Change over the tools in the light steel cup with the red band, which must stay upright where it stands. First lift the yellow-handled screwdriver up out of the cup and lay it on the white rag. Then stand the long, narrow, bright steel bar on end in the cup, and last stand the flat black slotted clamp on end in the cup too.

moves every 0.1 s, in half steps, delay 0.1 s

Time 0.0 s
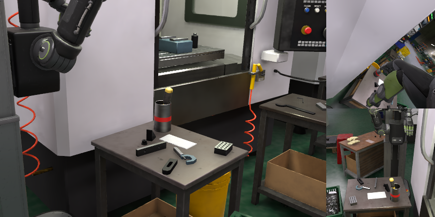C518 R412550616500600500575500566084t516498613i525600610m507602614r489602610l471598591e449503542

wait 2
Rr499492502l500498501
Rr498467499l501481506
Ri501500500r499446480l502456498
Rr500454457l503449477
Rr501476455l503464464
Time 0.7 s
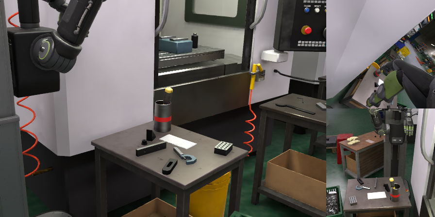C518 R412550616500600500575500566084t516498613i525600610m507602614r487570610l471579597e449503542

Rl501488470
Rl500500485
Rr500500497l500500494
R512500501502502501500t500506500i500495502m500494500l500500497e513506499
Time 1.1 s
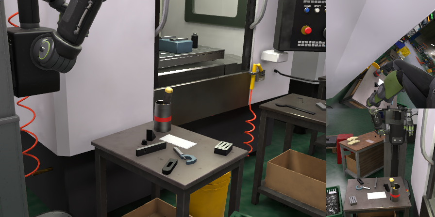C518 R412550616500600500575500566084t516498613i526600610m507602614r488546565l474544561e449503542

R529498501504504501500t500511500i500491503m500489500r500500499e530518499
R555498502507506500500t500510501i500496501m500495501r500500498l500500498e540526485
R578498504512510501500t500500499i499500500m500499500r500500499l500500499e543532467
R594496503514512500500t500502500i500498501m500497500
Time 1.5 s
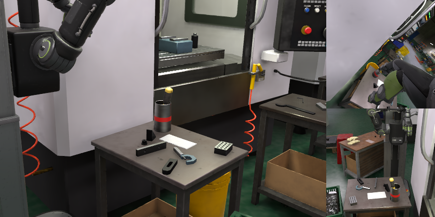C518 R419550616500600503577498564071t516507614i526593612m507594615r488546564l474544558e454506541

R603496504516514502500t500508500i500495501
R605496504516514502500t501524498i500487502m500489500r500500498l501500498
R604498505516514502500t500501500i500501500m501500500r500500501l500500501
R603504507519518501500i500503500m500501500r500500501l500500501
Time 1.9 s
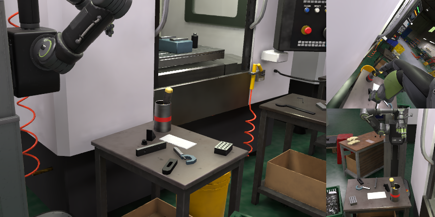C518 R440549617499599515583493555059t516514614i526588613m506590615r488546563l474544557e463515530

R600514508523520502500
R589524507526522501500
R571532507529524501500
R550540509529526501500
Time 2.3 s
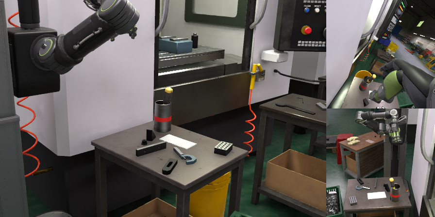C518 R462552619500595531590487542065t516510614i526591612m507591615r488546564l474544558e469524521

R535548510529526501500
R528552513530524502500
R525552510529524504500
R524552507529524504500
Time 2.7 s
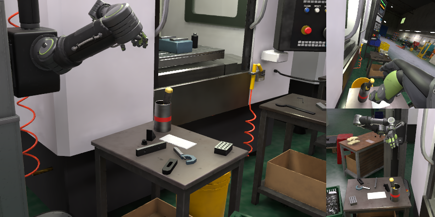C518 R472561622506586550596482521066t516509614i526591612m507591615r488546564l474544558e471530519

R523552509528524503500
R523552512528524503500
R523552512528526503500
R523552509529526504500
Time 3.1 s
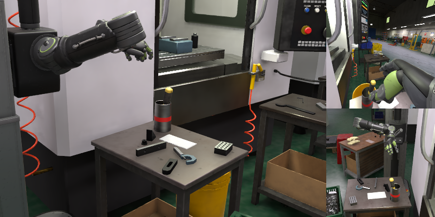C518 R478573624514574566598482500066t516509614i526591612m506591615r488546564l474544558e474534522

R523552509530524502500
R525552510530524502500
R523552512528524503500
R523552512528524503500
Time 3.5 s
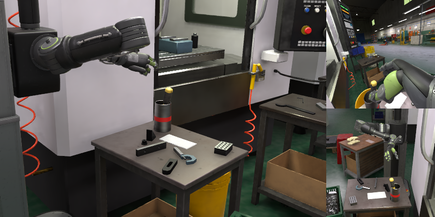C518 R483584626525559577597487478066t516509614i526591612m506591615r488546564l474544558e478539530

R523552512529526504500
R523552509529526504500
R522552511529524504500
R523552512528524503500
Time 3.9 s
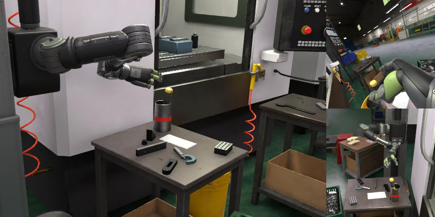C518 R489595629539543582591496459066t516509614i526591612m506591615r488546564l474544558e480546542

R523554512528524503500
R522550511528524503500
R520546510527522504500
R516536509520518502500
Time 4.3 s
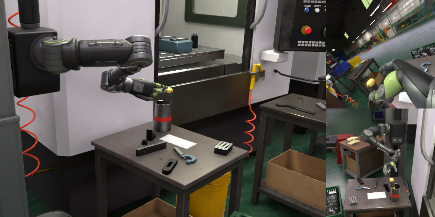C518 R495606631553526581582509444066t516509614i526591612m506591615r488546564l474544558e480556552

R511528505514512500500
R507518505509508501500
R503510502506506502500
hold
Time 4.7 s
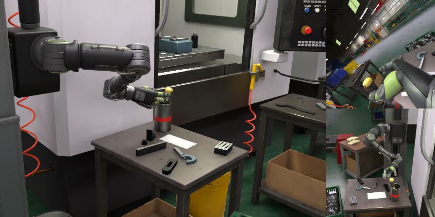C518 R498613632561517578576517437066t516509614i526591612m506591615r488546564l474544558e478563557

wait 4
R497498500
hold
hold
R505502513t500503500m500497500
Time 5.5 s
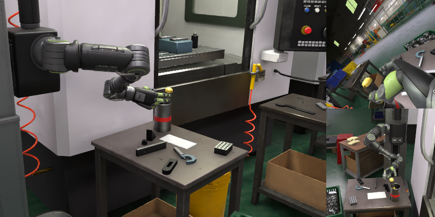C518 R499613633561516577575518436066t516509614i526591612m506591615r488546564l474544558e478563557

R514508525t500505500i500498501m500496500
R520514534m500496500
R523514536i500497501m500497500
R520512531i500499500m500499500
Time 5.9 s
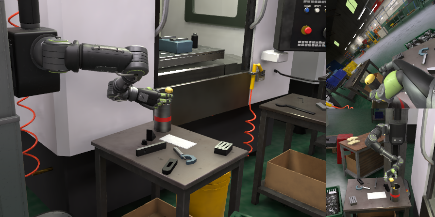C518 R502615638562516577575518436059t516513614i526588613m506588615r488546564l474544558e477565561

R516510526t501509499i500496501m500495500r500500498l500500499
R510506520t500502500i500499500m500499500r500500499l501500500
R506502512t500508499i500496500m500496499r500500499l500500499
R501500506t499496500i500501500m500502500r500500501l500500501
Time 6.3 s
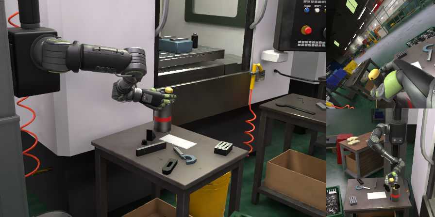C518 R506618643562516577575518436051t517518613i526586613m506585615r488546563l474544558e475567565

Ri500501500
Ri500501500
Rt500503500m500497500
Rt500510500i500495501m500490500
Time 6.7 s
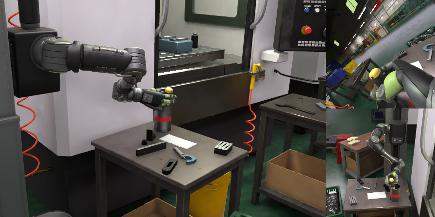C518 R506618644561517577575518436055t516515613i526586613m506586615r488546563l474544559e474567565

Rt500512500i500492501m500488500
Rt500511500i500492501m500488500l500500499
Rt500510500i500490500m500487499
Rt500509500i500489500m500494500
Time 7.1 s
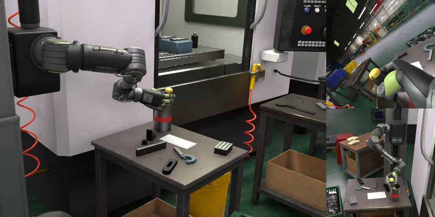C518 R506618644561517577575518436033t516527613i526579614m506574615r488546564l474544558e474567565

Rt500503500i500489499
Rt501497499i500491499m500500499
Rt501511497i500501500m500493498r500500499
Rt503524491i499498500m500489496r500500498l500500498
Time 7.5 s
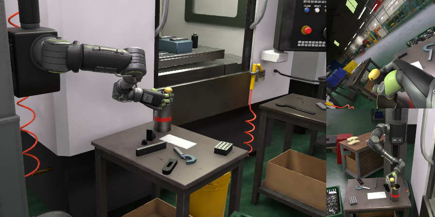C518 R506618644561517577575518436027t516527614i526569613m506570614r488546564l474544558e474567565

Rt504533486i499495499m500486495l501500498
Rt504529488i499490499m499485495r500500498
Rt504527489i499489498m499484494r500500498l501500498
Rr500500498
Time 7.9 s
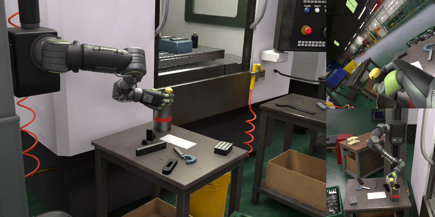C518 R506618644561517577575518436023t516532613i526571614m507570614r488546561l475544556e474567565

Rr500500498l500500498
R498496499
R498482499r500500498l500500498
R497462500
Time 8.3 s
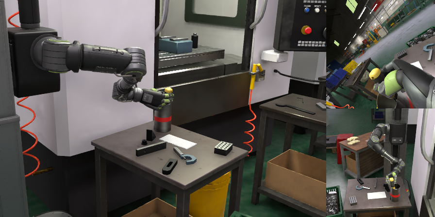C518 R506617644561517577575518436023t516531613i526570614m507570614r488546559l475544554e474567565

R497436500
R498418499501500498500r500500498l500500499
R498404499e512458477
R498398499e510458473
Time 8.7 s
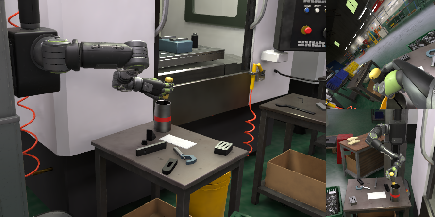C518 R506603644561516577575518437023t516531613i526570614m507570614r488546557l475544552e476560562

R497402500
R497414500
R497434500
R498454499
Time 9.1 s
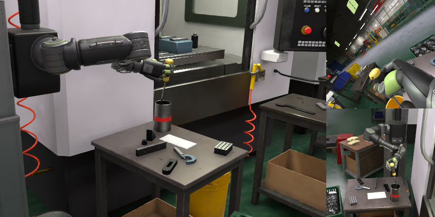C518 R506584643561516577575518436023t516531613i526570614m507570614r488546557l475544552e478551557

R500470500
R499482502
hold
R497496500
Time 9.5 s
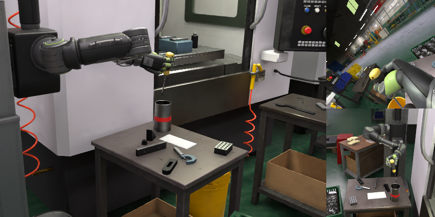C518 R506578643562516577575518436023t516531613i526570614m507570614r488546557l475544552e478548556

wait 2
R497494498496496499500
R499490494490492497500
R500484490482486497500
R501478488478482497500
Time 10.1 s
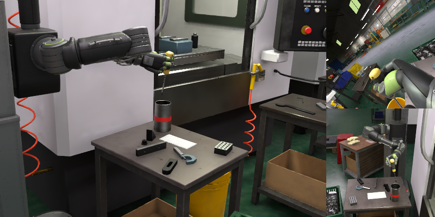C518 R506578643559518578577515438023t516531613i526570614m507570614r488546557l475544552e478547554

R500474486473478496500
R500474486472476495500
R502474487470476494500
R502474487470476494500
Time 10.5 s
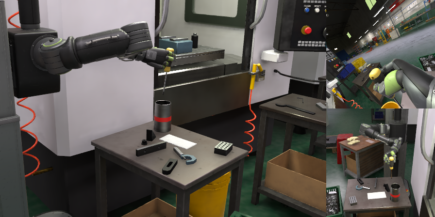C518 R506573640548532582586502449023t516531613i526570614m507570614r488546557l475544552e479542544

R502476487472478495500
R502478487471478496500
R501488488469476495500
R501498488470476494500
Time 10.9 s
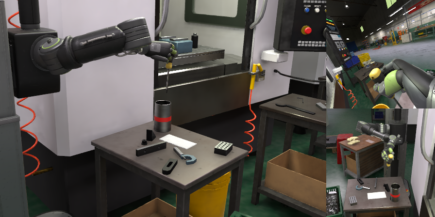C518 R507569637535548580593489466023t516531613i526570614m507570614r488546557l475544552e478538535

R501514488472478495500
R501526488472478495500
R501540488469476495500
R501552488470476494500
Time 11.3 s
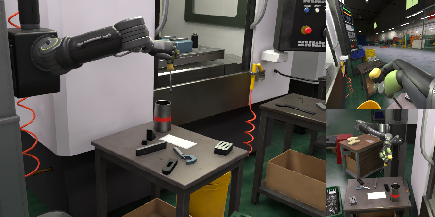C518 R508572635524564573597480485023t516531613i526570614m507570614r488546557l475544552e477538528

R501560488470476494500t504526490i499491499m499483494r500501499l500501499
R501566488469476495500e504516491
R500566490471478496500
R500566490472478495500
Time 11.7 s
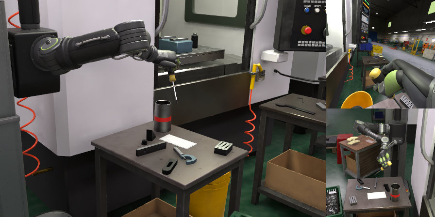C518 R508585632515578561596475508023t516531613i525571614m507570614r488547556l474545551e477540525

R500566490470476494500t504528488r500501499l500501500
R501564491470476494500
R501564491472478495500
R500566490472478495500
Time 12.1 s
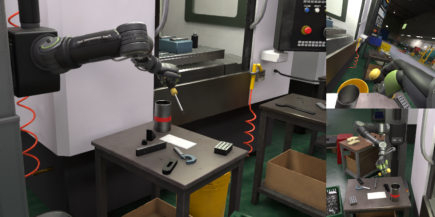C518 R508601629509589544592475531023t516530613i525570614m507569614r488548555l474546551e478542526

R500568490469478495500
R500568490469478495500e505502528
R500566490470476494500e505506528
R498566489470476494500e504506532
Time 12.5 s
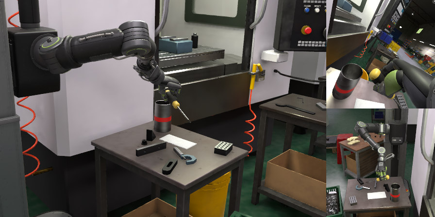C518 R509616627507597525584481550023t516530613i525570614m507569614r488548555l474546551e479542532

R500566490470478494500
R499566492472478495500
R499570492472478495500
R499574492473480496500
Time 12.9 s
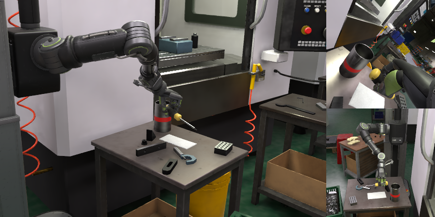C518 R509631624508600505573491567023t516530613i525570614m507569614r488548555l474546551e479543540

R499572494481486496500
R498564496490492497500
R497552498497496498500e503538517
R498540499498498499500e503534507
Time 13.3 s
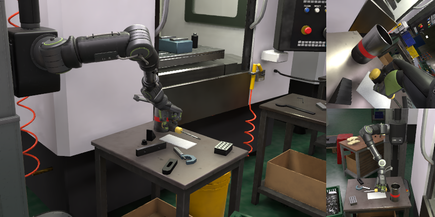C518 R509647622511599491565500576023t516530613i525570614m507569614r488548555l474546551e479548549

R497526500
R497514500
hold
hold
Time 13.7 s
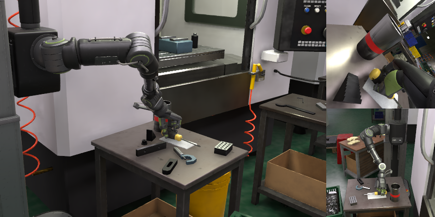C518 R509654622511599490564500577023t516530613i525570614m507569614r488548555l474546551e480553551

hold
Rt502515495i500496499m499492497
R499498502t500501500i500501500m500499500
Rt500499500m500501500
Rt500499500i500502500m500502500
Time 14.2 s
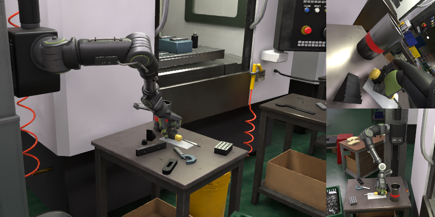C518 R509654622511599491564500576025t515529614i526570614m506569614r488548555l474546551e480554551

Rt501500499i500503500m500502499
Rt501499499i500505500m500503499
Rt501493499i500511500m500508500r500499502l500499503
Rt501491500i500514500m500509501r500498503
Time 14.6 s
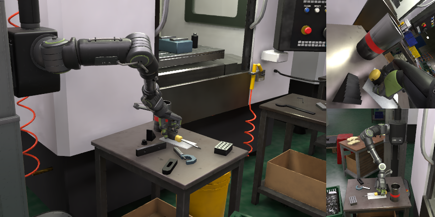C518 R509654622511599491564500576029t515526613i525570614m507571614r488548555l474546551e480554551

Rt500493500i500511500r500499505l500499505
Rt500498500i500504500l500500503
Rm500501500r500500502
Rr500500504l500499503
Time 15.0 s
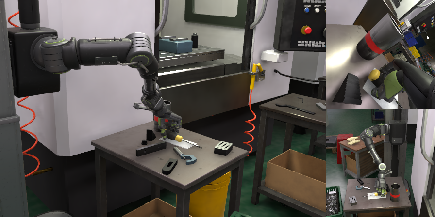C518 R509654622511599491564500576046t516519613i525582614m507580615r488546560l474545555e480554551

R498490499t500499500i500501500m500502499
R498474499m500502500
R498456499
R497442500m500501500
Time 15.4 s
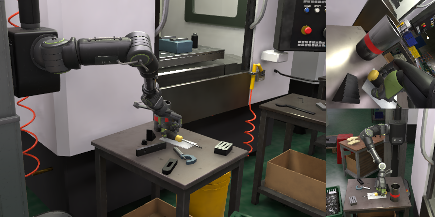C518 R509652622511599491564500576046t516519613i525582614m507581614r488546563l474544558e480552550

R497442500
R497454500
R498468499
R498478499
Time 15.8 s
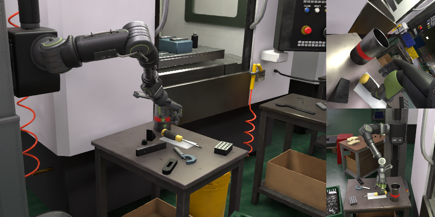C518 R509641622511599491564500577048t516518613i525582614m507582614r488546563l474544558e479544548

R497488500
hold
hold
R499498502
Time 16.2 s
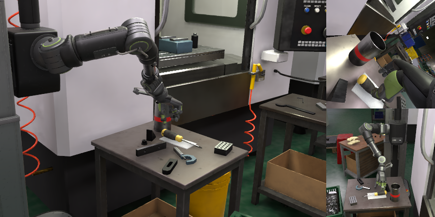C518 R509638622511599491564500576048t516518613i525582614m507582614r488546563l474544558e479542547

hold
Rt500499500i500501500m500499500
Rt500495501i498506499m499491497
Rt500488501i495512497m499477484
Rt500483500i494516496m499470468
Rt500484500i495515496m500477461
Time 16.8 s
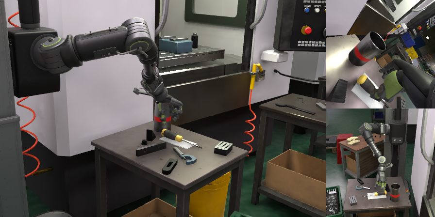C518 R509638622511599491564500576049t516512614i522588613m506566606r488546563l474544558e479542547

Ri496510496
Rm500498489
Rm501500496
hold
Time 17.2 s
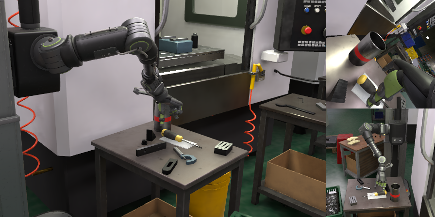C518 R509638622511599491564500576059t516498614i518597610m506550573r488546563l474544558e479542547

R495498497500496497500t500505500i499494502
R491496489500492497500t500511500i499489503m500500499
R483494478501484496500t500511499i499488502
R475492470499476494500t500508499i500489502e503498451
R470490464499472492500t500508499i501489501e501498444
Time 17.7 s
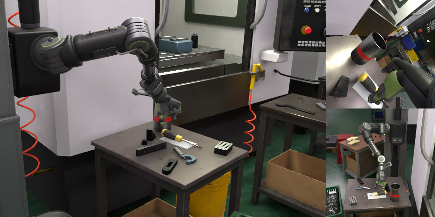C518 R508637620514599491559499580045t516507614i517587612m506550571r488546563l474544558e479541544

R467490460499468492500t500511500i500494501e497494439
R467492457499466492500t500511500i500495500
R467492457499464492500t500510500i500496500
R467492457499464492500t500502500i500498500
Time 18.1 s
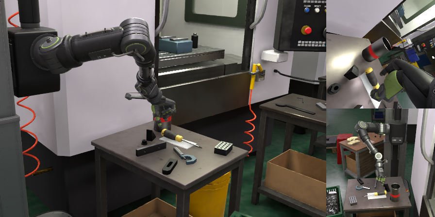C518 R502635611522597495539496592030t516518613i517577613m506550571r488546563l474544558e478541531

R467490457499466492500t501506499i501493500m500500499r500500499l500500499
R465492456497466493500t500501500i500501500r500499500l500501500
R467494457497466493500i500501500r500499500l500501500
R468496455499466492500t500502500i500505500r500500501l500500501
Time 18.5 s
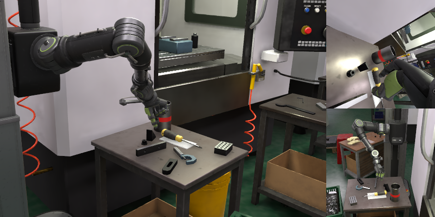C518 R495634602529596501513495599020t516523613i518570613m506550570r488546563l474544558e475539518

R468500455499466492500i500504500m500500501
R468506455499466492500
R470510456499466492500t500501500i499503500
R470514456497466493500
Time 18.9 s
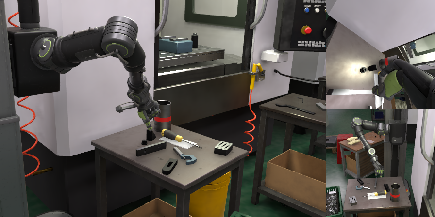C518 R488634592534594509487495599020t517525613i518572613m506550571r488546564l474544559e470538508

R468518455496466492500
R470520456497468490500
R473518461497472493500
R479516468498476496500
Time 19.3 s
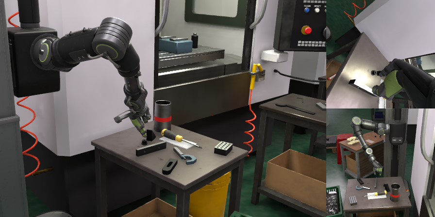C518 R481637583536592517462498592020t517525613i518573613m506550571r488546564l474544559e466539501

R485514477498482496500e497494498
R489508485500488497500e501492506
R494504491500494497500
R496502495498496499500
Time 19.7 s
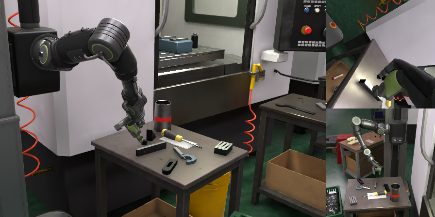C518 R478640578536591522449500586020t517525613i518573613m506550571r488546564l474544559e464538500

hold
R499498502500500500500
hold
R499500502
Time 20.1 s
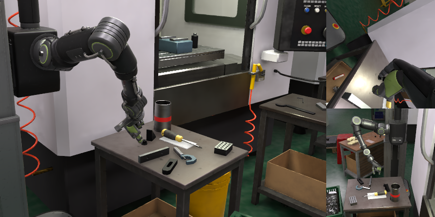C518 R477640577536590522448500585020t517525613i518573613m506550571r488546564l474544559e464538500

hold
R502500494498500503500
R507498480495500507500
R513498465491498509500
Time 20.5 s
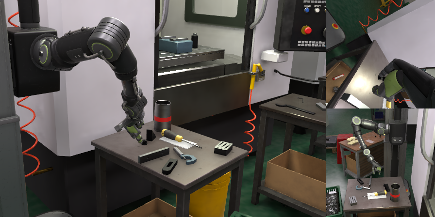C518 R477641576536591522448500585020t517525613i518573613m506550571r488546564l474544559e464538500

R516496453488498513500
R516498453487498515500
R512498462491498513500
R509500474494498508500
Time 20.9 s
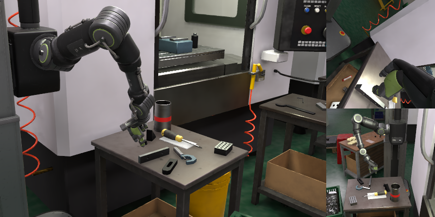C518 R480640567527595515447502585020t517525613i518573613m506550571r488546564l474544559e464531505

R504500483497498505500
R501500491
R500498497497500500500
hold
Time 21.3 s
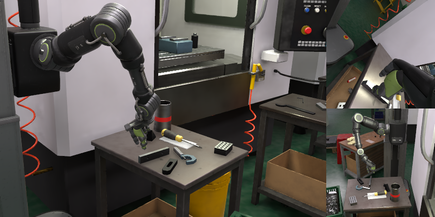C518 R482640563523597513445501584020t517525613i518573613m506550571r488546564l474544559e465529507

hold
hold
hold
R500516503t499504500i500497500
R502532504
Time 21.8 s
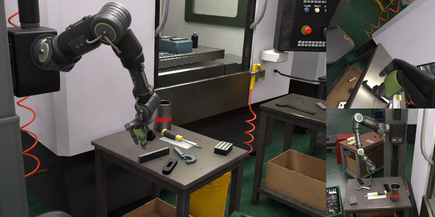C518 R482640563523597512446502584020t517525613i518573613m506550571r488546564l474544559e465529507

R502544504t500502500l500500499
R502546504t501509498i501490499m500500498r500500498l500500498
R500542503t501500500i500499500m500500499r500500499l500500499
R500534503501502498500t500500501i500502500
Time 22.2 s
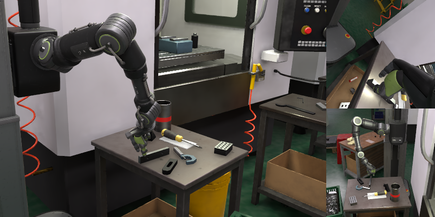C518 R482649563523597512445502584014t516529613i518569613m506550571r488546564l474544558e468537507

R502524501m500500501r500500501l500500501
R502514501
hold
R498500503
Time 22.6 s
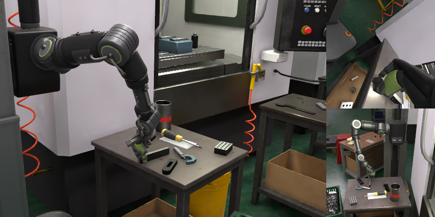C518 R483655564523597512446502584014t516529614i518569613m506550571r488546564l474544558e470543506

hold
hold
Rt500505500i500496500
Rt500507499i501494499
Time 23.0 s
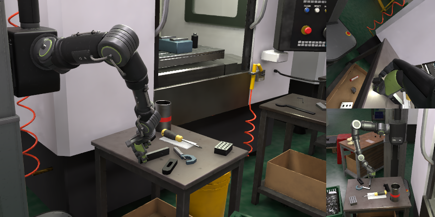C518 R483655564523596512446502584014t516529614i518569613m506550571r488546564l474544558e470543505

Rt500507499
Rt500505500
Rt500500499
Rt500499500i499501500
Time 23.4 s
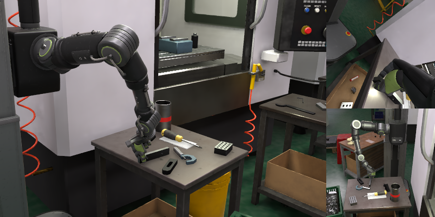C518 R483655564523596512446502584005t516535614i519563612m506550571r488546564l474544558e470543505

Rt500503499i499504501
Rt501511497i500497500m500500498r500500499l500500499
Rt502518494i502489498m500499497r500500497l501500498
Rt503522491i503482495
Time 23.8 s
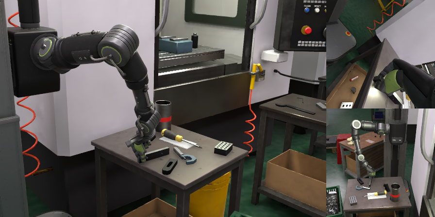C518 R483655564523596512446502584002t516539612i519564612m506550570r488546563l474544558e470543505

Rt503518492m500500497l501500498
Rt503520492i503482494m500500497r500500498l500500498
Rr500500498l500500498
Rm500500497r500500498l500500498
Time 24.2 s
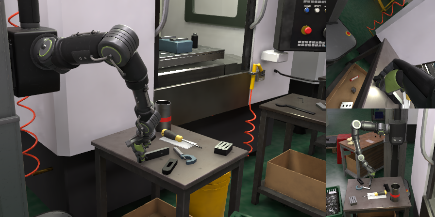C518 R483655564523596512446502584000t516541612i520563612m506550566r488546560l475544555e470543505

Rr500500498l500500498
R500496500500498500500
R502482501i501481493m500500498r500500498l500500498
R505462506e496466512
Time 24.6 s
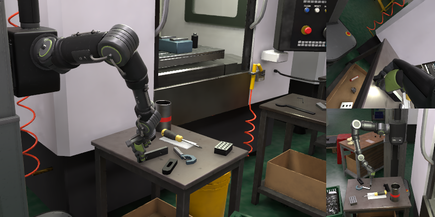C518 R483654564523596513446502584000t516542612i521564613m506550564r488546558l475544553e470543505

R511444513501498498500e491452516
R520434517502498497500t505519492i503482494m500501498r500501498l500501499e487446515
R525432523
R531436529501500498500
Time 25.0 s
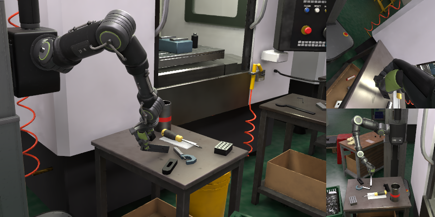C518 R486642566524596514445502584000t515541613i519563612m506550562r488547556l474544552e468534508

R537442534502500497500
R545448537
R547458541504500498500t505521491r500501499l500501500
R550464543
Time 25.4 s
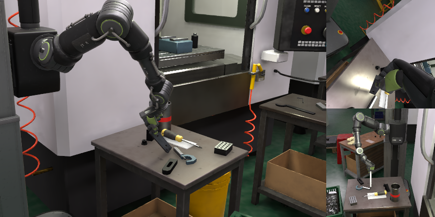C518 R495631574525596515445502583000t516540613i519562612m506551561r488547556l474545551e467526513

R552468544502500497500
R549466545
R537446538500502500500e499478539
R521424532498502503500
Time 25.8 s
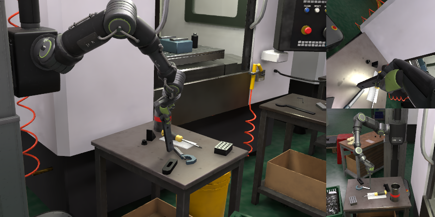C518 R506624583526595516445501584000t516541613i519563612m506551561r488548555l474546551e469526520

R507418549497504505500
R497426569497508505500
R491438582498510503500
R488442592498512503500
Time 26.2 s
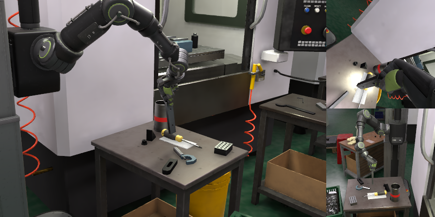C518 R507608595523597512449501586000t516541613i519563612m506551561r488548555l474546551e466517530

R487446594498512503500
R487446594498512503500
R487448594499512502500
R488452597499512502500
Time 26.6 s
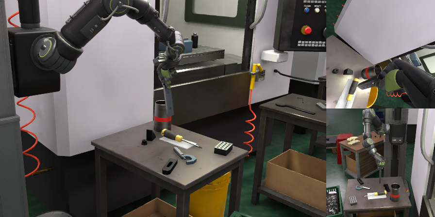C518 R505597615521597508457502590000t516541613i519563612m506551561r488548555l474546551e462513543

R487460601499512504500e480502577
R486466603499512504500
R486474598499512502500
R486480588499510502500
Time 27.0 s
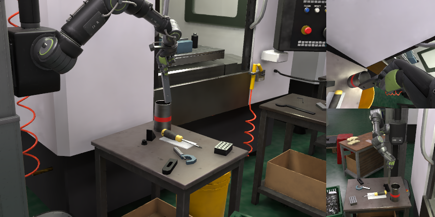C518 R502589637519598504465503594000t516541613i519563612m506551561r488548555l474546551e458513559

R490486566500508503500
R494492547502506501500
R497494528501504498500
R497494515
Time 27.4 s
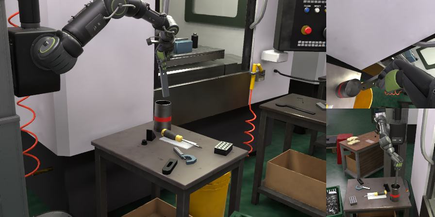C518 R501588650517599502470503595000t516541613i519563612m506551561r488548555l474546551e456518570

R498494506501502498500
Rt506521491i503483495
hold
hold
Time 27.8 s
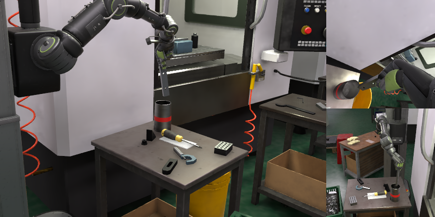C518 R501587652517598502471503596000t517541613i519563612m506551561r488548555l474546551e455519572

R498498499499500504500
R498498499497500508500
R501500498497502508500
R501500498497502508500
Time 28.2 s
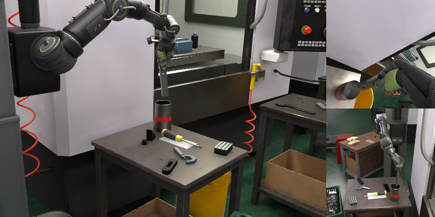C518 R501588652514599501471503596000t517540613i520562612m506551561r488548555l474546551e456520572

R500500497497500508500
R500498497497500508500
R500498497497502508500
R500500497497502508500t505522490
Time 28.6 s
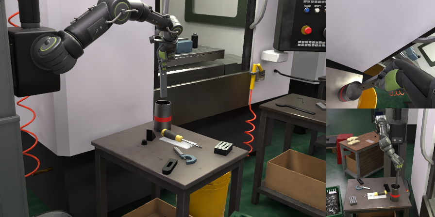C518 R501588651508600499471503596000t517540613i520562612m506551561r488548555l474546551e458523573

R500500500499500509500
R500500500499500509500
R498506499496502509500
R498514499496502509500
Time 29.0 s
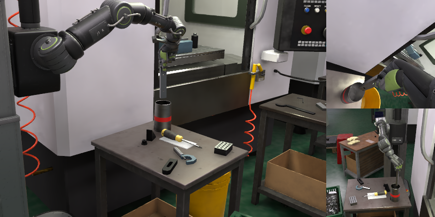C518 R501589651501600497472503596000t517540613i520562612m506551561r488548555l474546551e460526574

R496536502
R497558505
R497570505
R497570505
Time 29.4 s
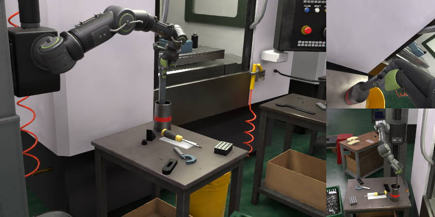C518 R501599652497600495472504596000t517540613i520562612m506551561r488548555l474546551e462532576

R494564505
R494560505
R495554504
R496546502
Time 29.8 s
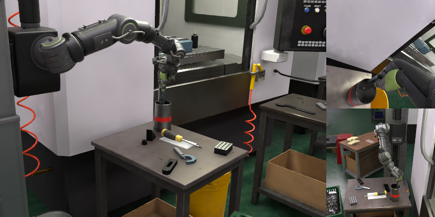C518 R501614653497600495472504596000t517540613i520562612m506551561r488548555l474546551e464539578

R498538503
R496532502
R496522502t505523489i501485495
R496510502
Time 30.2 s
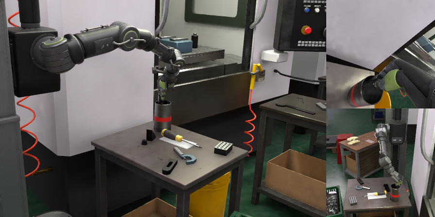C518 R500622653497600495472504596000t517540613i520562612m506551561r488548555l474546551e465546579

R497502500
hold
hold
R498498499t504518492i501490497
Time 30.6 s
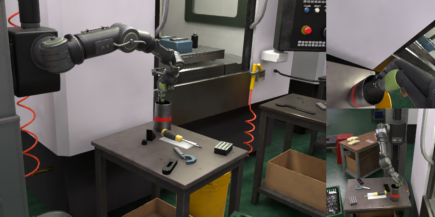C518 R500624654498600495472504596000t517539613i519561612m506551561r488548555l474546551e465547580

Rt501506498i500497499
Rt500499500i500501500
Rt500499500i500502500
Rt500499500i499503501
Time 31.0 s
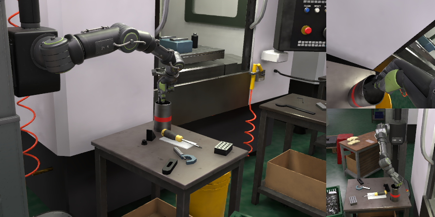C518 R500624654498600496472504596003t517537614i519561612m506551561r488548555l474546551e465547580

Rt500499499i499504500
Rt501496499i499508501m500500501r500500501l500500501
Rt500492500i499509501m500500504l500500502
Rt500494500i499507501m500499506r500498505l500499504
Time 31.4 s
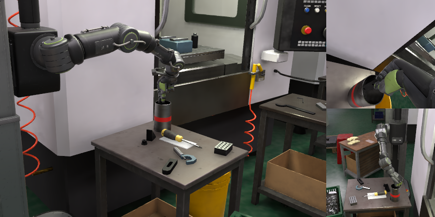C518 R500624654498600496472504596008t517534613i519567613m506551561r488548555l474546551e465547580

Ri499503500m500499507r500498506l501498504
R497496500t500497500i500502500l500499504
R497480500i500502500m500501503r500500503l500499503
R497460498t500496500i500504500m500500502r500500503
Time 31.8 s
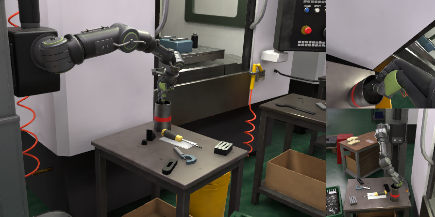C518 R500623654498600496472504596016t517529613i518572613m506550569r488546561l474544556e465547580

R499442487500496500500t500491500i499508500
R502434470500492500500t500487500i499512499l500500501e496448482
R505456437500482500500m500500501e505450469
R508488410500474500500
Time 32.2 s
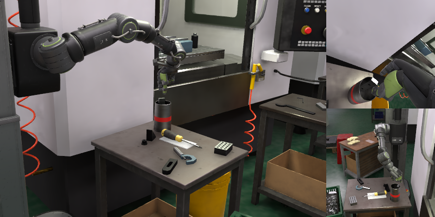C518 R501611649498600496468503595030t517519613i517581613m506550570r488546564l474544558e464538577

R512508398500470500500
R511516395500468500500
R511520395500468500500
R510526397500470500500
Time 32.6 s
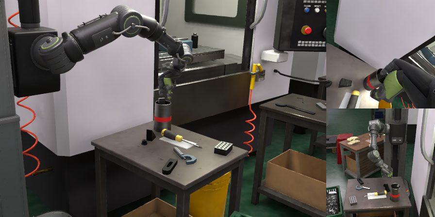C518 R504613627500600497448503585035t517515613i517581613m506550571r488546564l474544558e469532566

R510532399500472500500
R509536401500470500500
R508540403500470500500
R510542404500472500500
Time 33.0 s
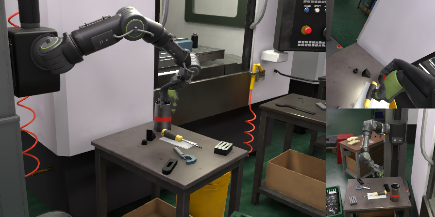C518 R506620606500600498431502572035t517515613i517581613m506550571r488546564l474544558e473533556

R510542404500472500500e515522476
R510544404498472499500
R510542407500472497500
R509542405500472500500
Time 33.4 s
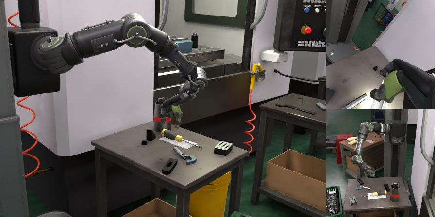C518 R509630585501600498417502556035t517515613i517581613m506550571r488546564l474544558e477537550

R508538413500474500500
R508536420498478499500
R506526440498484499500
R503518458500488500500
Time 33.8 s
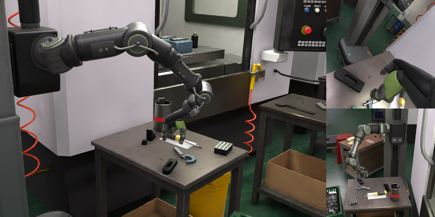C518 R511638567502600499408502540035t517515613i517581613m506550571r488546564l474544558e479543544

R502510477501492498500
R499506484
R499502494498498499500
R498498499
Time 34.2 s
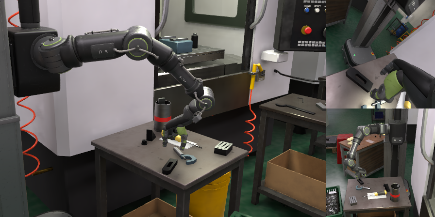C518 R511641562502600500407502536035t517515613i517581613m506550571r488546564l474544558e480546542

hold
hold
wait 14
R500516500t500502500i500499500
R500532500t500504500
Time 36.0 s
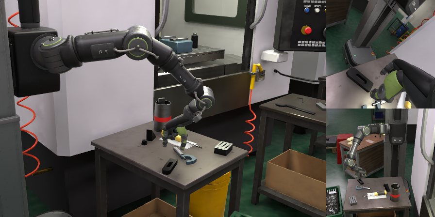C518 R512641562502600499406502535035t517515613i517581613m506550571r488546564l474544558e480546542

R497544500
R497546500i499502500
R500542500
R500534500
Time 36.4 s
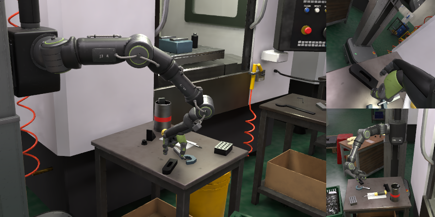C518 R512650562502600499406502535030t517518613i518578613m506550571r488546564l474544558e481554544

R497524500
R497516500
hold
hold
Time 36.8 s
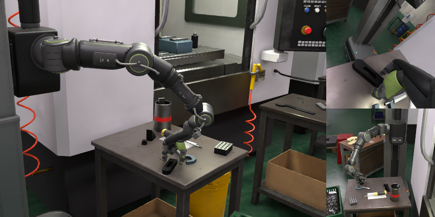C518 R512656562502600499406502535031t517519613i517581613m506550571r488546564l474544558e481559545

hold
Rt499502500i500497500
Rt500508500i501492500
Rt500512500i502489500
Rt500512500i501492500
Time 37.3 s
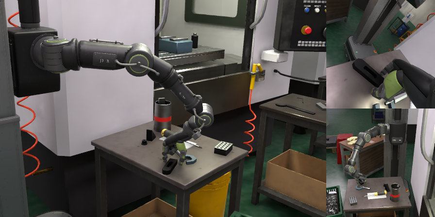C518 R512656562502600499406502535027t516520613i517578613m506550571r488546564l474544558e481560545

Rt500511500i501493500
Rt500502500
Rt501507498m500500499r500500499l500500499
Rt502516494i502487498m500499497r500500498l500500498
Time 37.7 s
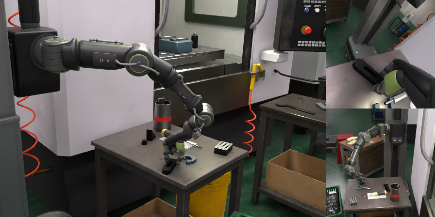C518 R512656562502600499406502535016t516528614i518571613m506550571r488546564l474544558e481559545

Rt503523491i503481496
Rr500500498l501500498
Rt503524491i503478494m500500497r500500498l501500498
Rr500500498
Rm500500497r500500498l500500498
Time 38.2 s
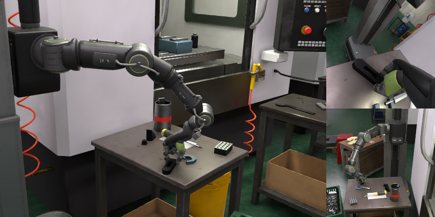C518 R512656562502600499406502535013t516530613i519570613m506549568r488546561l475544555e481560545

R500496500m500500497r500500498l500500498
R498482496496500502500
R496464492490498503500m500500498r500500498l500500498
R492448484484498506500
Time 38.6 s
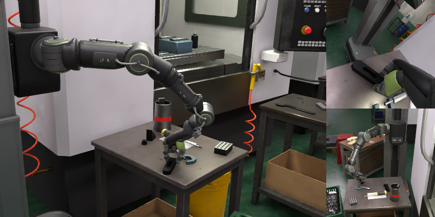C518 R512654561501600497406502535013t515530613i519570613m507549564r488546559l475544553e481559545

R490436473481500506500t505524492m500500498r500500498
R485438462478500507500
R484446454480500508500
R483452451487500505500e493458493
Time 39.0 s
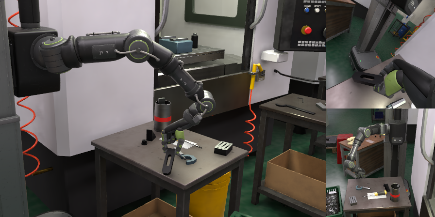C518 R509642554497599483406503534014t515530613i519570613m507549562r488546557l475544552e480549544

R483456456497500500500t506524491m500501499r500501499l500501499
R484456471511502495500
R485460494522504493500
R482470529527508490500
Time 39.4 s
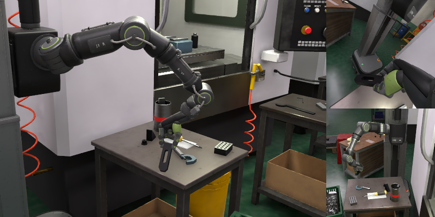C518 R506633547498599486406503535014t516530614i519570613m507550561r488547556l475545551e478538539

R480482559525514489500
R478492583524520487500i502479495r500501499l500501500
R476498596524522487500
R475498600524522487500
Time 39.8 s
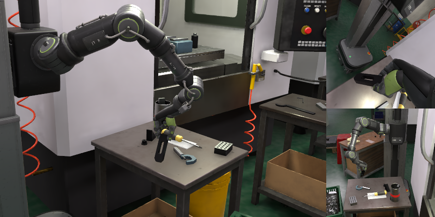C518 R503630561507600505412504546014t517530614i518570613m507550561r488548556l475545551e475530532

R476498599524520487500
R477498591523520489500e497496490
R479498581520518490500e499500492
R485498563516514492500e500504490
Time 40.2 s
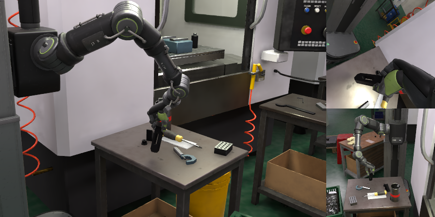C518 R498631581517597519420502560014t517530614i518570613m507550561r488548555l474546551e473528530

R489498543512510494500e501506488
R491498526508506496500e503506492
R494498515507504497500e501504496
Re501502498
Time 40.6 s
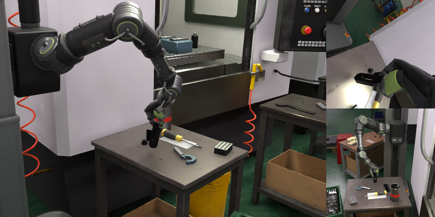C518 R496631590522594525424501565014t517530614i518570613m507550561r488548555l474546551e473529528

hold
hold
hold
R497498500503500495500
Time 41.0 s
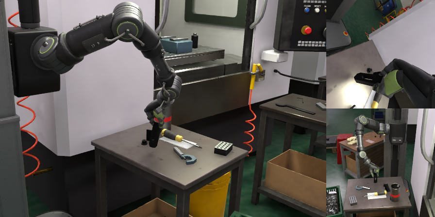C518 R496631590522594526424500565014t517530614i518570613m507550561r488548555l474546551e474529528

R496500499510498490500
R495502497514498488500t502524491e498522452
R496504495518498486500
R495504497519498484500e492540435
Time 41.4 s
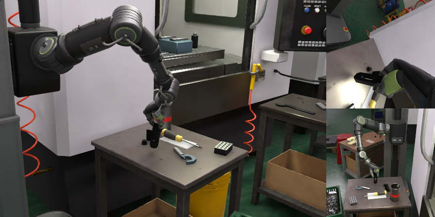C518 R496632590529590533424500565014t517530613i518570613m507550561r488548555l474546551e473531523

R495504497516498484500e490544439
R495502497518498486500
R495504497518498486500e483550444
R495508497515500486500
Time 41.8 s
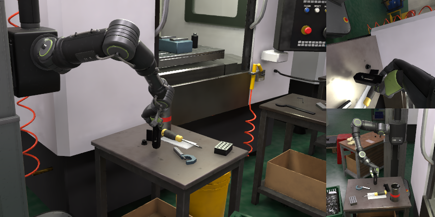C518 R496633589538581545423500563014t516530613i518570613m507550561r488548555l474546551e471540509

R496510499510500490500
R497512500506498495500e494532484
R500510500e495526487
R498506499
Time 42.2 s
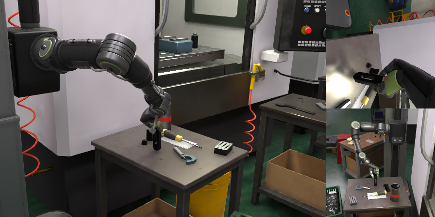C518 R495636589542575551422501563014t516530613i518570613m507550561r488548555l474546551e469549502

R497500500
hold
hold
R499498502t502512496i502489498
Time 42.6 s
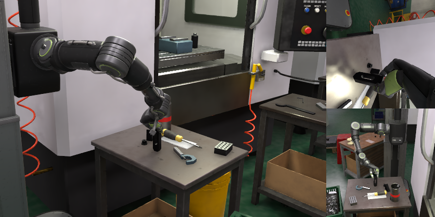C518 R495636589542575551422501563014t516530613i518570613m507550561r488548555l474546551e468550501

Rt499500500i500499500
Rt500499500i500501500
Rt500499500i499501500
Rt500498500i499502500
Rt500498500i499503500
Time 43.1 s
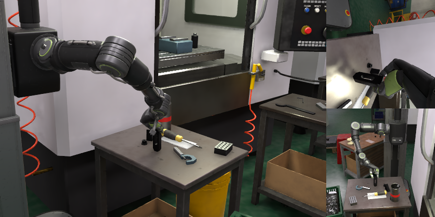C518 R495636589542575551422501563017t516527614i518572613m507550561r488548555l474546551e468550501

Rt500492500i499509500m500499504r500499502l500499503
Ri499507500r500498503
Rt500495500m500500507r500499506l500499505
Ri500501500r500500504l500500503
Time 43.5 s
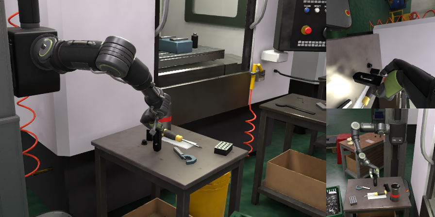C518 R495636589542575551422501563027t516521614i517579613m507549564r488547557l474545553e468550501

Rr500500503l500500503
Rt501500500m500500503r500500503l500499503
R499492502497500500500m500500502
R499480502496500502500e499488502
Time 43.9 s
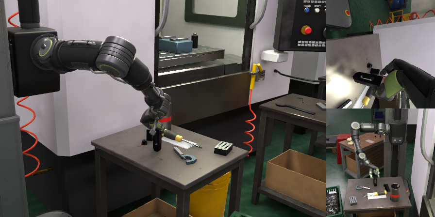C518 R495636589542575551422501563028t516520614i517580613m507550569r488546562l474544557e468550501

R502478501491500506500m500500501e501480506
R502484501484500513500e511470525
R503490502477500518500e521456550
R503492507476500520500
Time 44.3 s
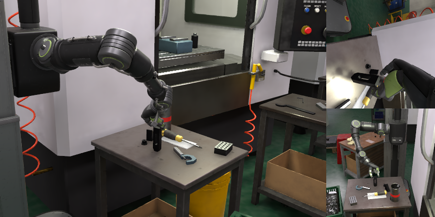C518 R496632589537582544422501563028t516520614i517580613m507550570r488547563l474544558e469545504

R503490507475500521500
R502490504474500523500
R504490505474500523500
R503492507473500520500
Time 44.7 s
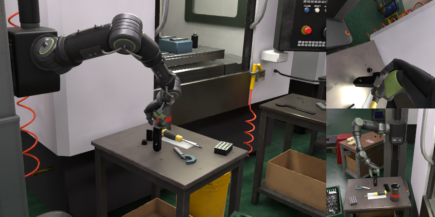C518 R496631590522594527422500562028t516520614i517580613m507550570r488547563l474544558e474537517

R503492507473500520500
R504492505473500520500
R502492504476500520500
R502494504481500516500
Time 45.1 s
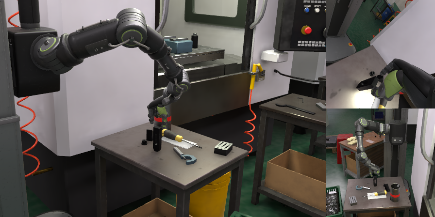C518 R497630590507599508422501562028t516520614i517580613m507550570r488547563l474544558e476534531

R500494503487508511500t500501500
R499496502494522505500
R498498499499544502500t500503499i500499500
R498498499501564498500t500509498i500493500m500500499l500500499
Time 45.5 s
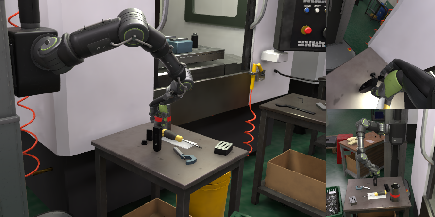C518 R497629591500600499430500571028t517521614i517580613m507550570r488547563l474544558e477534536

R498498499501578498500t500503500i500498500m500501500l499500500
R497498500500586500500t500505499i500496500l500500499e476466461
R497498500500590500500t501512497i501489499m500500498r500500498l500500498
R497498500498590499500t500501500i500498500m500500501r500500501l501500500
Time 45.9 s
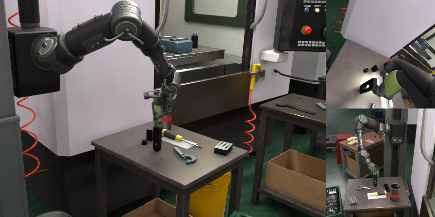C518 R497629590499600500482500598020t516526613i517575613m507550570r488547563l474544557e473528527

R499498502500588497500t500496501i500503500l500500501
R500500500500584497500
R498500499500570500500
R500500500500552500500
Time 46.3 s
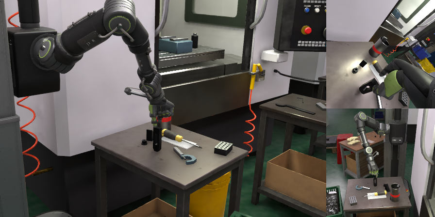C518 R497629590500600500545500589021t517526613i518576613m507550571r488547564l474544558e469524522

R500504503498534499500
R500514503497520500500
R500522503496512502500
R500524503496508502500e514520508
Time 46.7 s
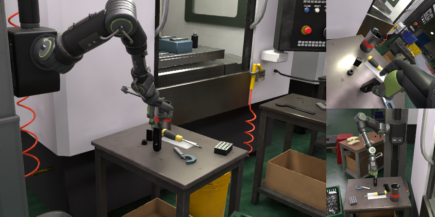C518 R497631591499600499565502576023t517525613i518576613m507550571r488547564l474544558e470525522

R499518504497506500500
R499510502497504500500
R499506502
R499502502500502500500
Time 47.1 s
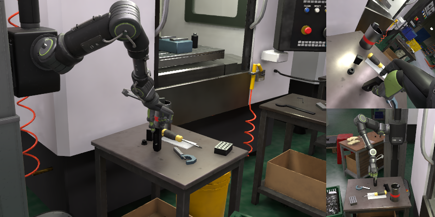C518 R497635591497600496568504573023t517525613i518576613m507550571r488547564l474544558e472528524

hold
hold
R497498500
R496496499t500503500
Rt500505500i500498500
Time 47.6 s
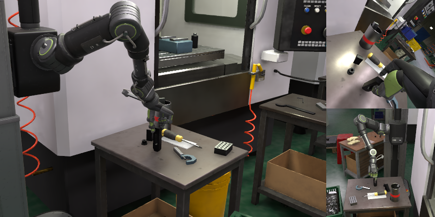C518 R497635591497600497568504573023t517525613i518576613m507550571r488547564l474544558e472528524

hold
Rt500505500
Rt500504500i500497500
Rt499504500
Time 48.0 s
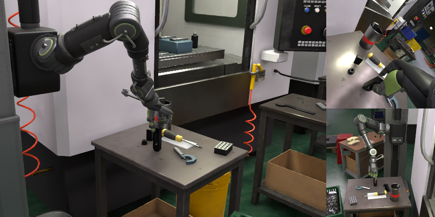C518 R497635591497600497568504573017t517529613i518575613m507550571r488547564l474544558e472528524

Rt499504500i500497500
Rt500504500i501496500
Rt500505500i500496500
Rt500505500i500495500
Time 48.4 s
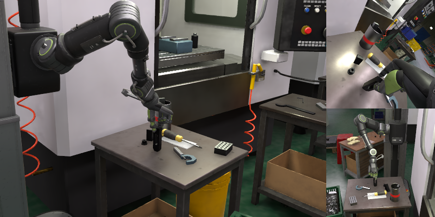C518 R497635591497600497568504573011t516533613i518572613m507550571r488547564l474544558e472528524

Rt500505500i500495500
Rt500506500i501495500
Rt500502500i500499500
Rt501508497i501493499m500500499r500500499l500500499
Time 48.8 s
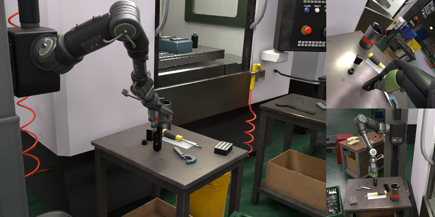C518 R497635591497600497568504573005t516537614i519567613m507550571r488547564l474544558e472528524

Rt502515494i502488497m500499497r500500497l500500498
Rt503519492i503484496l501500498
Rl501500498
Ri502484496m500500497r500500498l501500498
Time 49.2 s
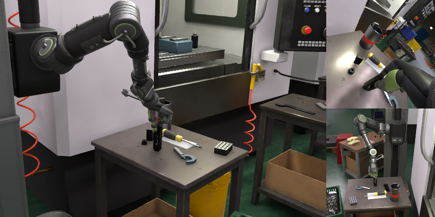C518 R497635591497600496568504573002t516539613i519566613m507550569r488547562l474544556e472528524

Rm500500497r500500498
Ri501483495r500500498l500500498
Rm500500497r500500498l500500498
R500496500
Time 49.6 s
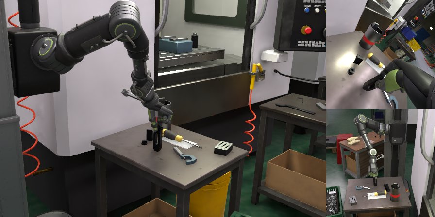C518 R497635591497600497568504573002t515539613i519565613m507549566r488547560l475544554e472528524

R500484500500506500500t504518493m500500498r500500498l500500498
R499466504500514500500m500500498r500500498
R500442520501522498500
R505424538501526498500
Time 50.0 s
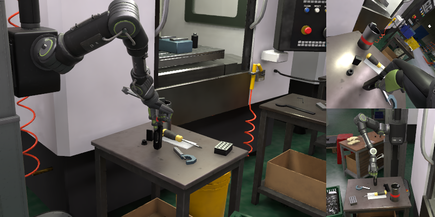C518 R497632591497600497572504569002t515539613i519565613m507550563r488547557l475544552e471525525

R508418557500526500500t505518493m500501499r499501498l500501500e456432569
R511418571500524500500e449438582
R511418577500524500500e449452579
R511420577498524499500e462472557
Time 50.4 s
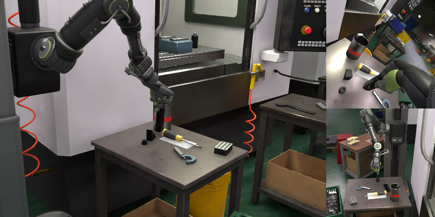C518 R499616602497600498584504555003t516539613i519565613m507550562r488547556l475544552e462512538

R510422579500522500500e482490539
R509426580502522501500e494502535
R508440589500518500500
R505456597500514500500
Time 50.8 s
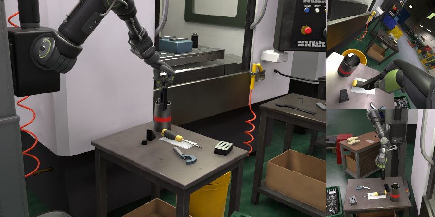C518 R502599619497600498592504539003t516539613i519565613m507551562r488548555l475545552e456508549

R502476600
R501490592501504498500
R499498573
R500498552
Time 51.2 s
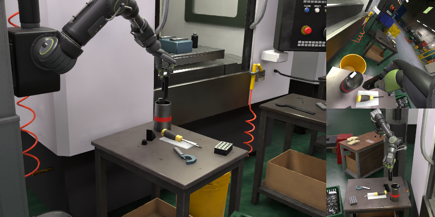C518 R503594640496600498594504533003t516539613i519565613m507551562r488548555l475545552e458515563

R501498530
R500496517
hold
hold
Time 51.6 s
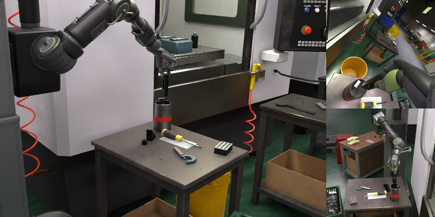C518 R503594648497600498594504533003t516539613i519565613m507551562r488548555l475545552e458519569

hold
hold
hold
R497502500498502499500
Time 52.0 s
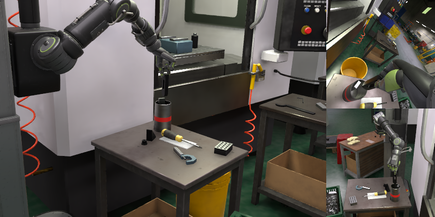C518 R503594648497600499594504533003t516539613i519565613m507551562r488548555l475545552e458519569

R497510500497506498500
R497524500497506498500
R497538500497504498500
R497552500
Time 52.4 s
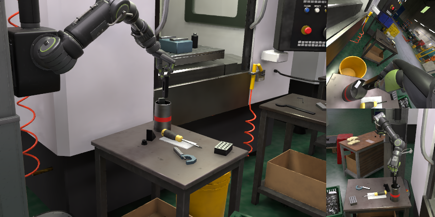C518 R503597648498600497595503530003t516539613i519565613m507551562r488548555l475545552e457521571

R497560500e496522527
R497566500
R496564502
R496558502
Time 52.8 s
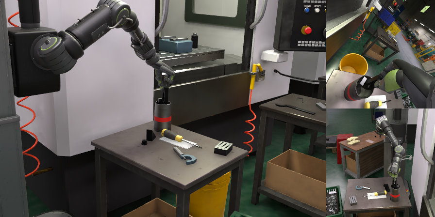C518 R503611648498600496596503529003t516539613i519565613m507551562r488548555l475545552e457526576

R497554500
R497548500
R497540500
R497534500
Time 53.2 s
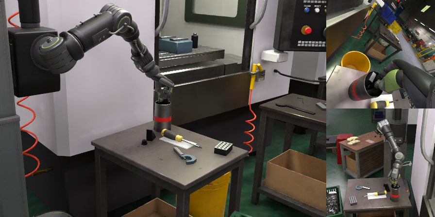C518 R503624649498600496596503529003t516539613i519565613m507551562r488548555l475545552e458533581

R497526500
R497518500
R498510499
Ri502485496m500500499l500501499
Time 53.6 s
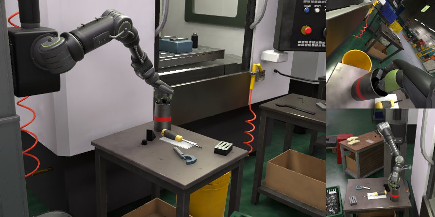C518 R503630649498600496596503529003t516539613i519565613m507551562r488548555l475545552e458537583

R500498500
hold
hold
Rt503514495i502489497
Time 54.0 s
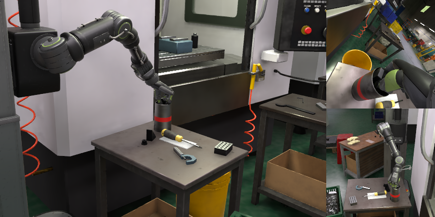C518 R503631649498600496596503529003t516539613i519565613m507551561r488548555l474546551e458537583

R498498499t501505498i501496499
Rt500499500i500501500
Rt500499500
Rt500499500i499502500
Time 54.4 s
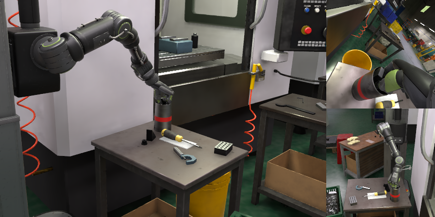C518 R503631649498600496596503529005t516537614i519566613m507550561r488548555l474546551e458537583

Rt500498500i499503501
Rt500497500i499505501
Ri499505501
hold
hold
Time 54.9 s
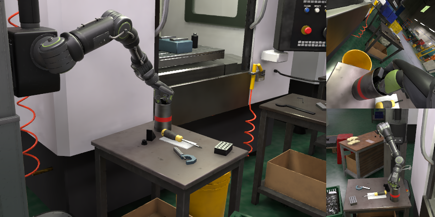C518 R503631649498600496596503529009t516535613i518569613m507550561r488548555l474546551e458537583

Ri499503500
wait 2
R497482500t500499500i499504500
R497460500
R498434499t500497500i500501500m500500502r500500501l500500501
R495414497t500496500i500501500m500500504r501498503l501498502e493450475
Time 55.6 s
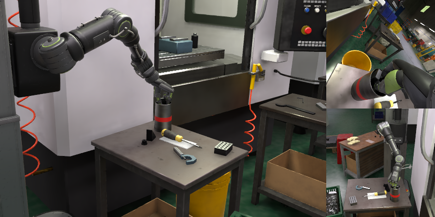C518 R503627649498600496596503529010t516534613i518569613m507550561r488548555l474546551e458535582

R484406481t500491500i499507500m500499507r500499505l500499504e486434465
R470412464t500487500i498513500m500499506r500499503l500499503
R462420453t500486500i498514500m500500506r500500502
R459434451t500490500r500500502l500500503
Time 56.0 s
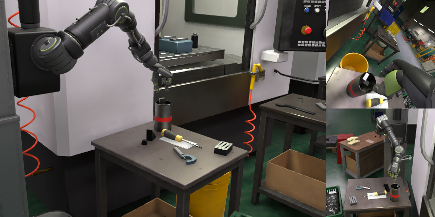C518 R500609645499600496596502529018t516527613i518572613m507549567r488546559l474544554e455521574

R467452460
R476466471r500500504l500500503
R484480484i500501500
R490488490
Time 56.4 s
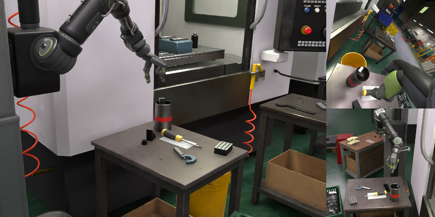C518 R493597637499600497596502529033t516517613i517582613m507550570r488546561l474544557e452511564

hold
hold
hold
hold
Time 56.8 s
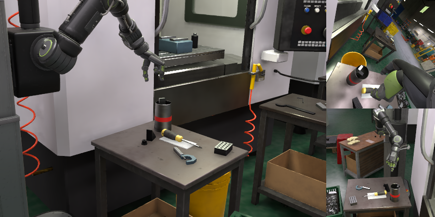C518 R492596635498600496596503529034t516517613i517583613m507550570r488546564l474544558e451510563

hold
hold
hold
hold
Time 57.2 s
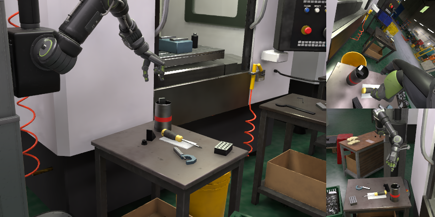C518 R492596635498600496596503529034t516517613i517583613m507550570r488546564l474544558e451510563

hold
hold
hold
hold
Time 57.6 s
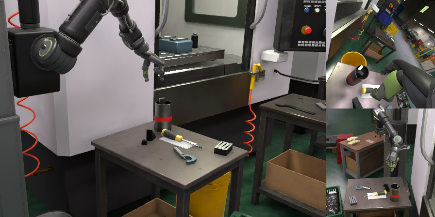C518 R492596635498600496596503529034t516517613i517583613m507550570r488546564l474544558e451510563

done
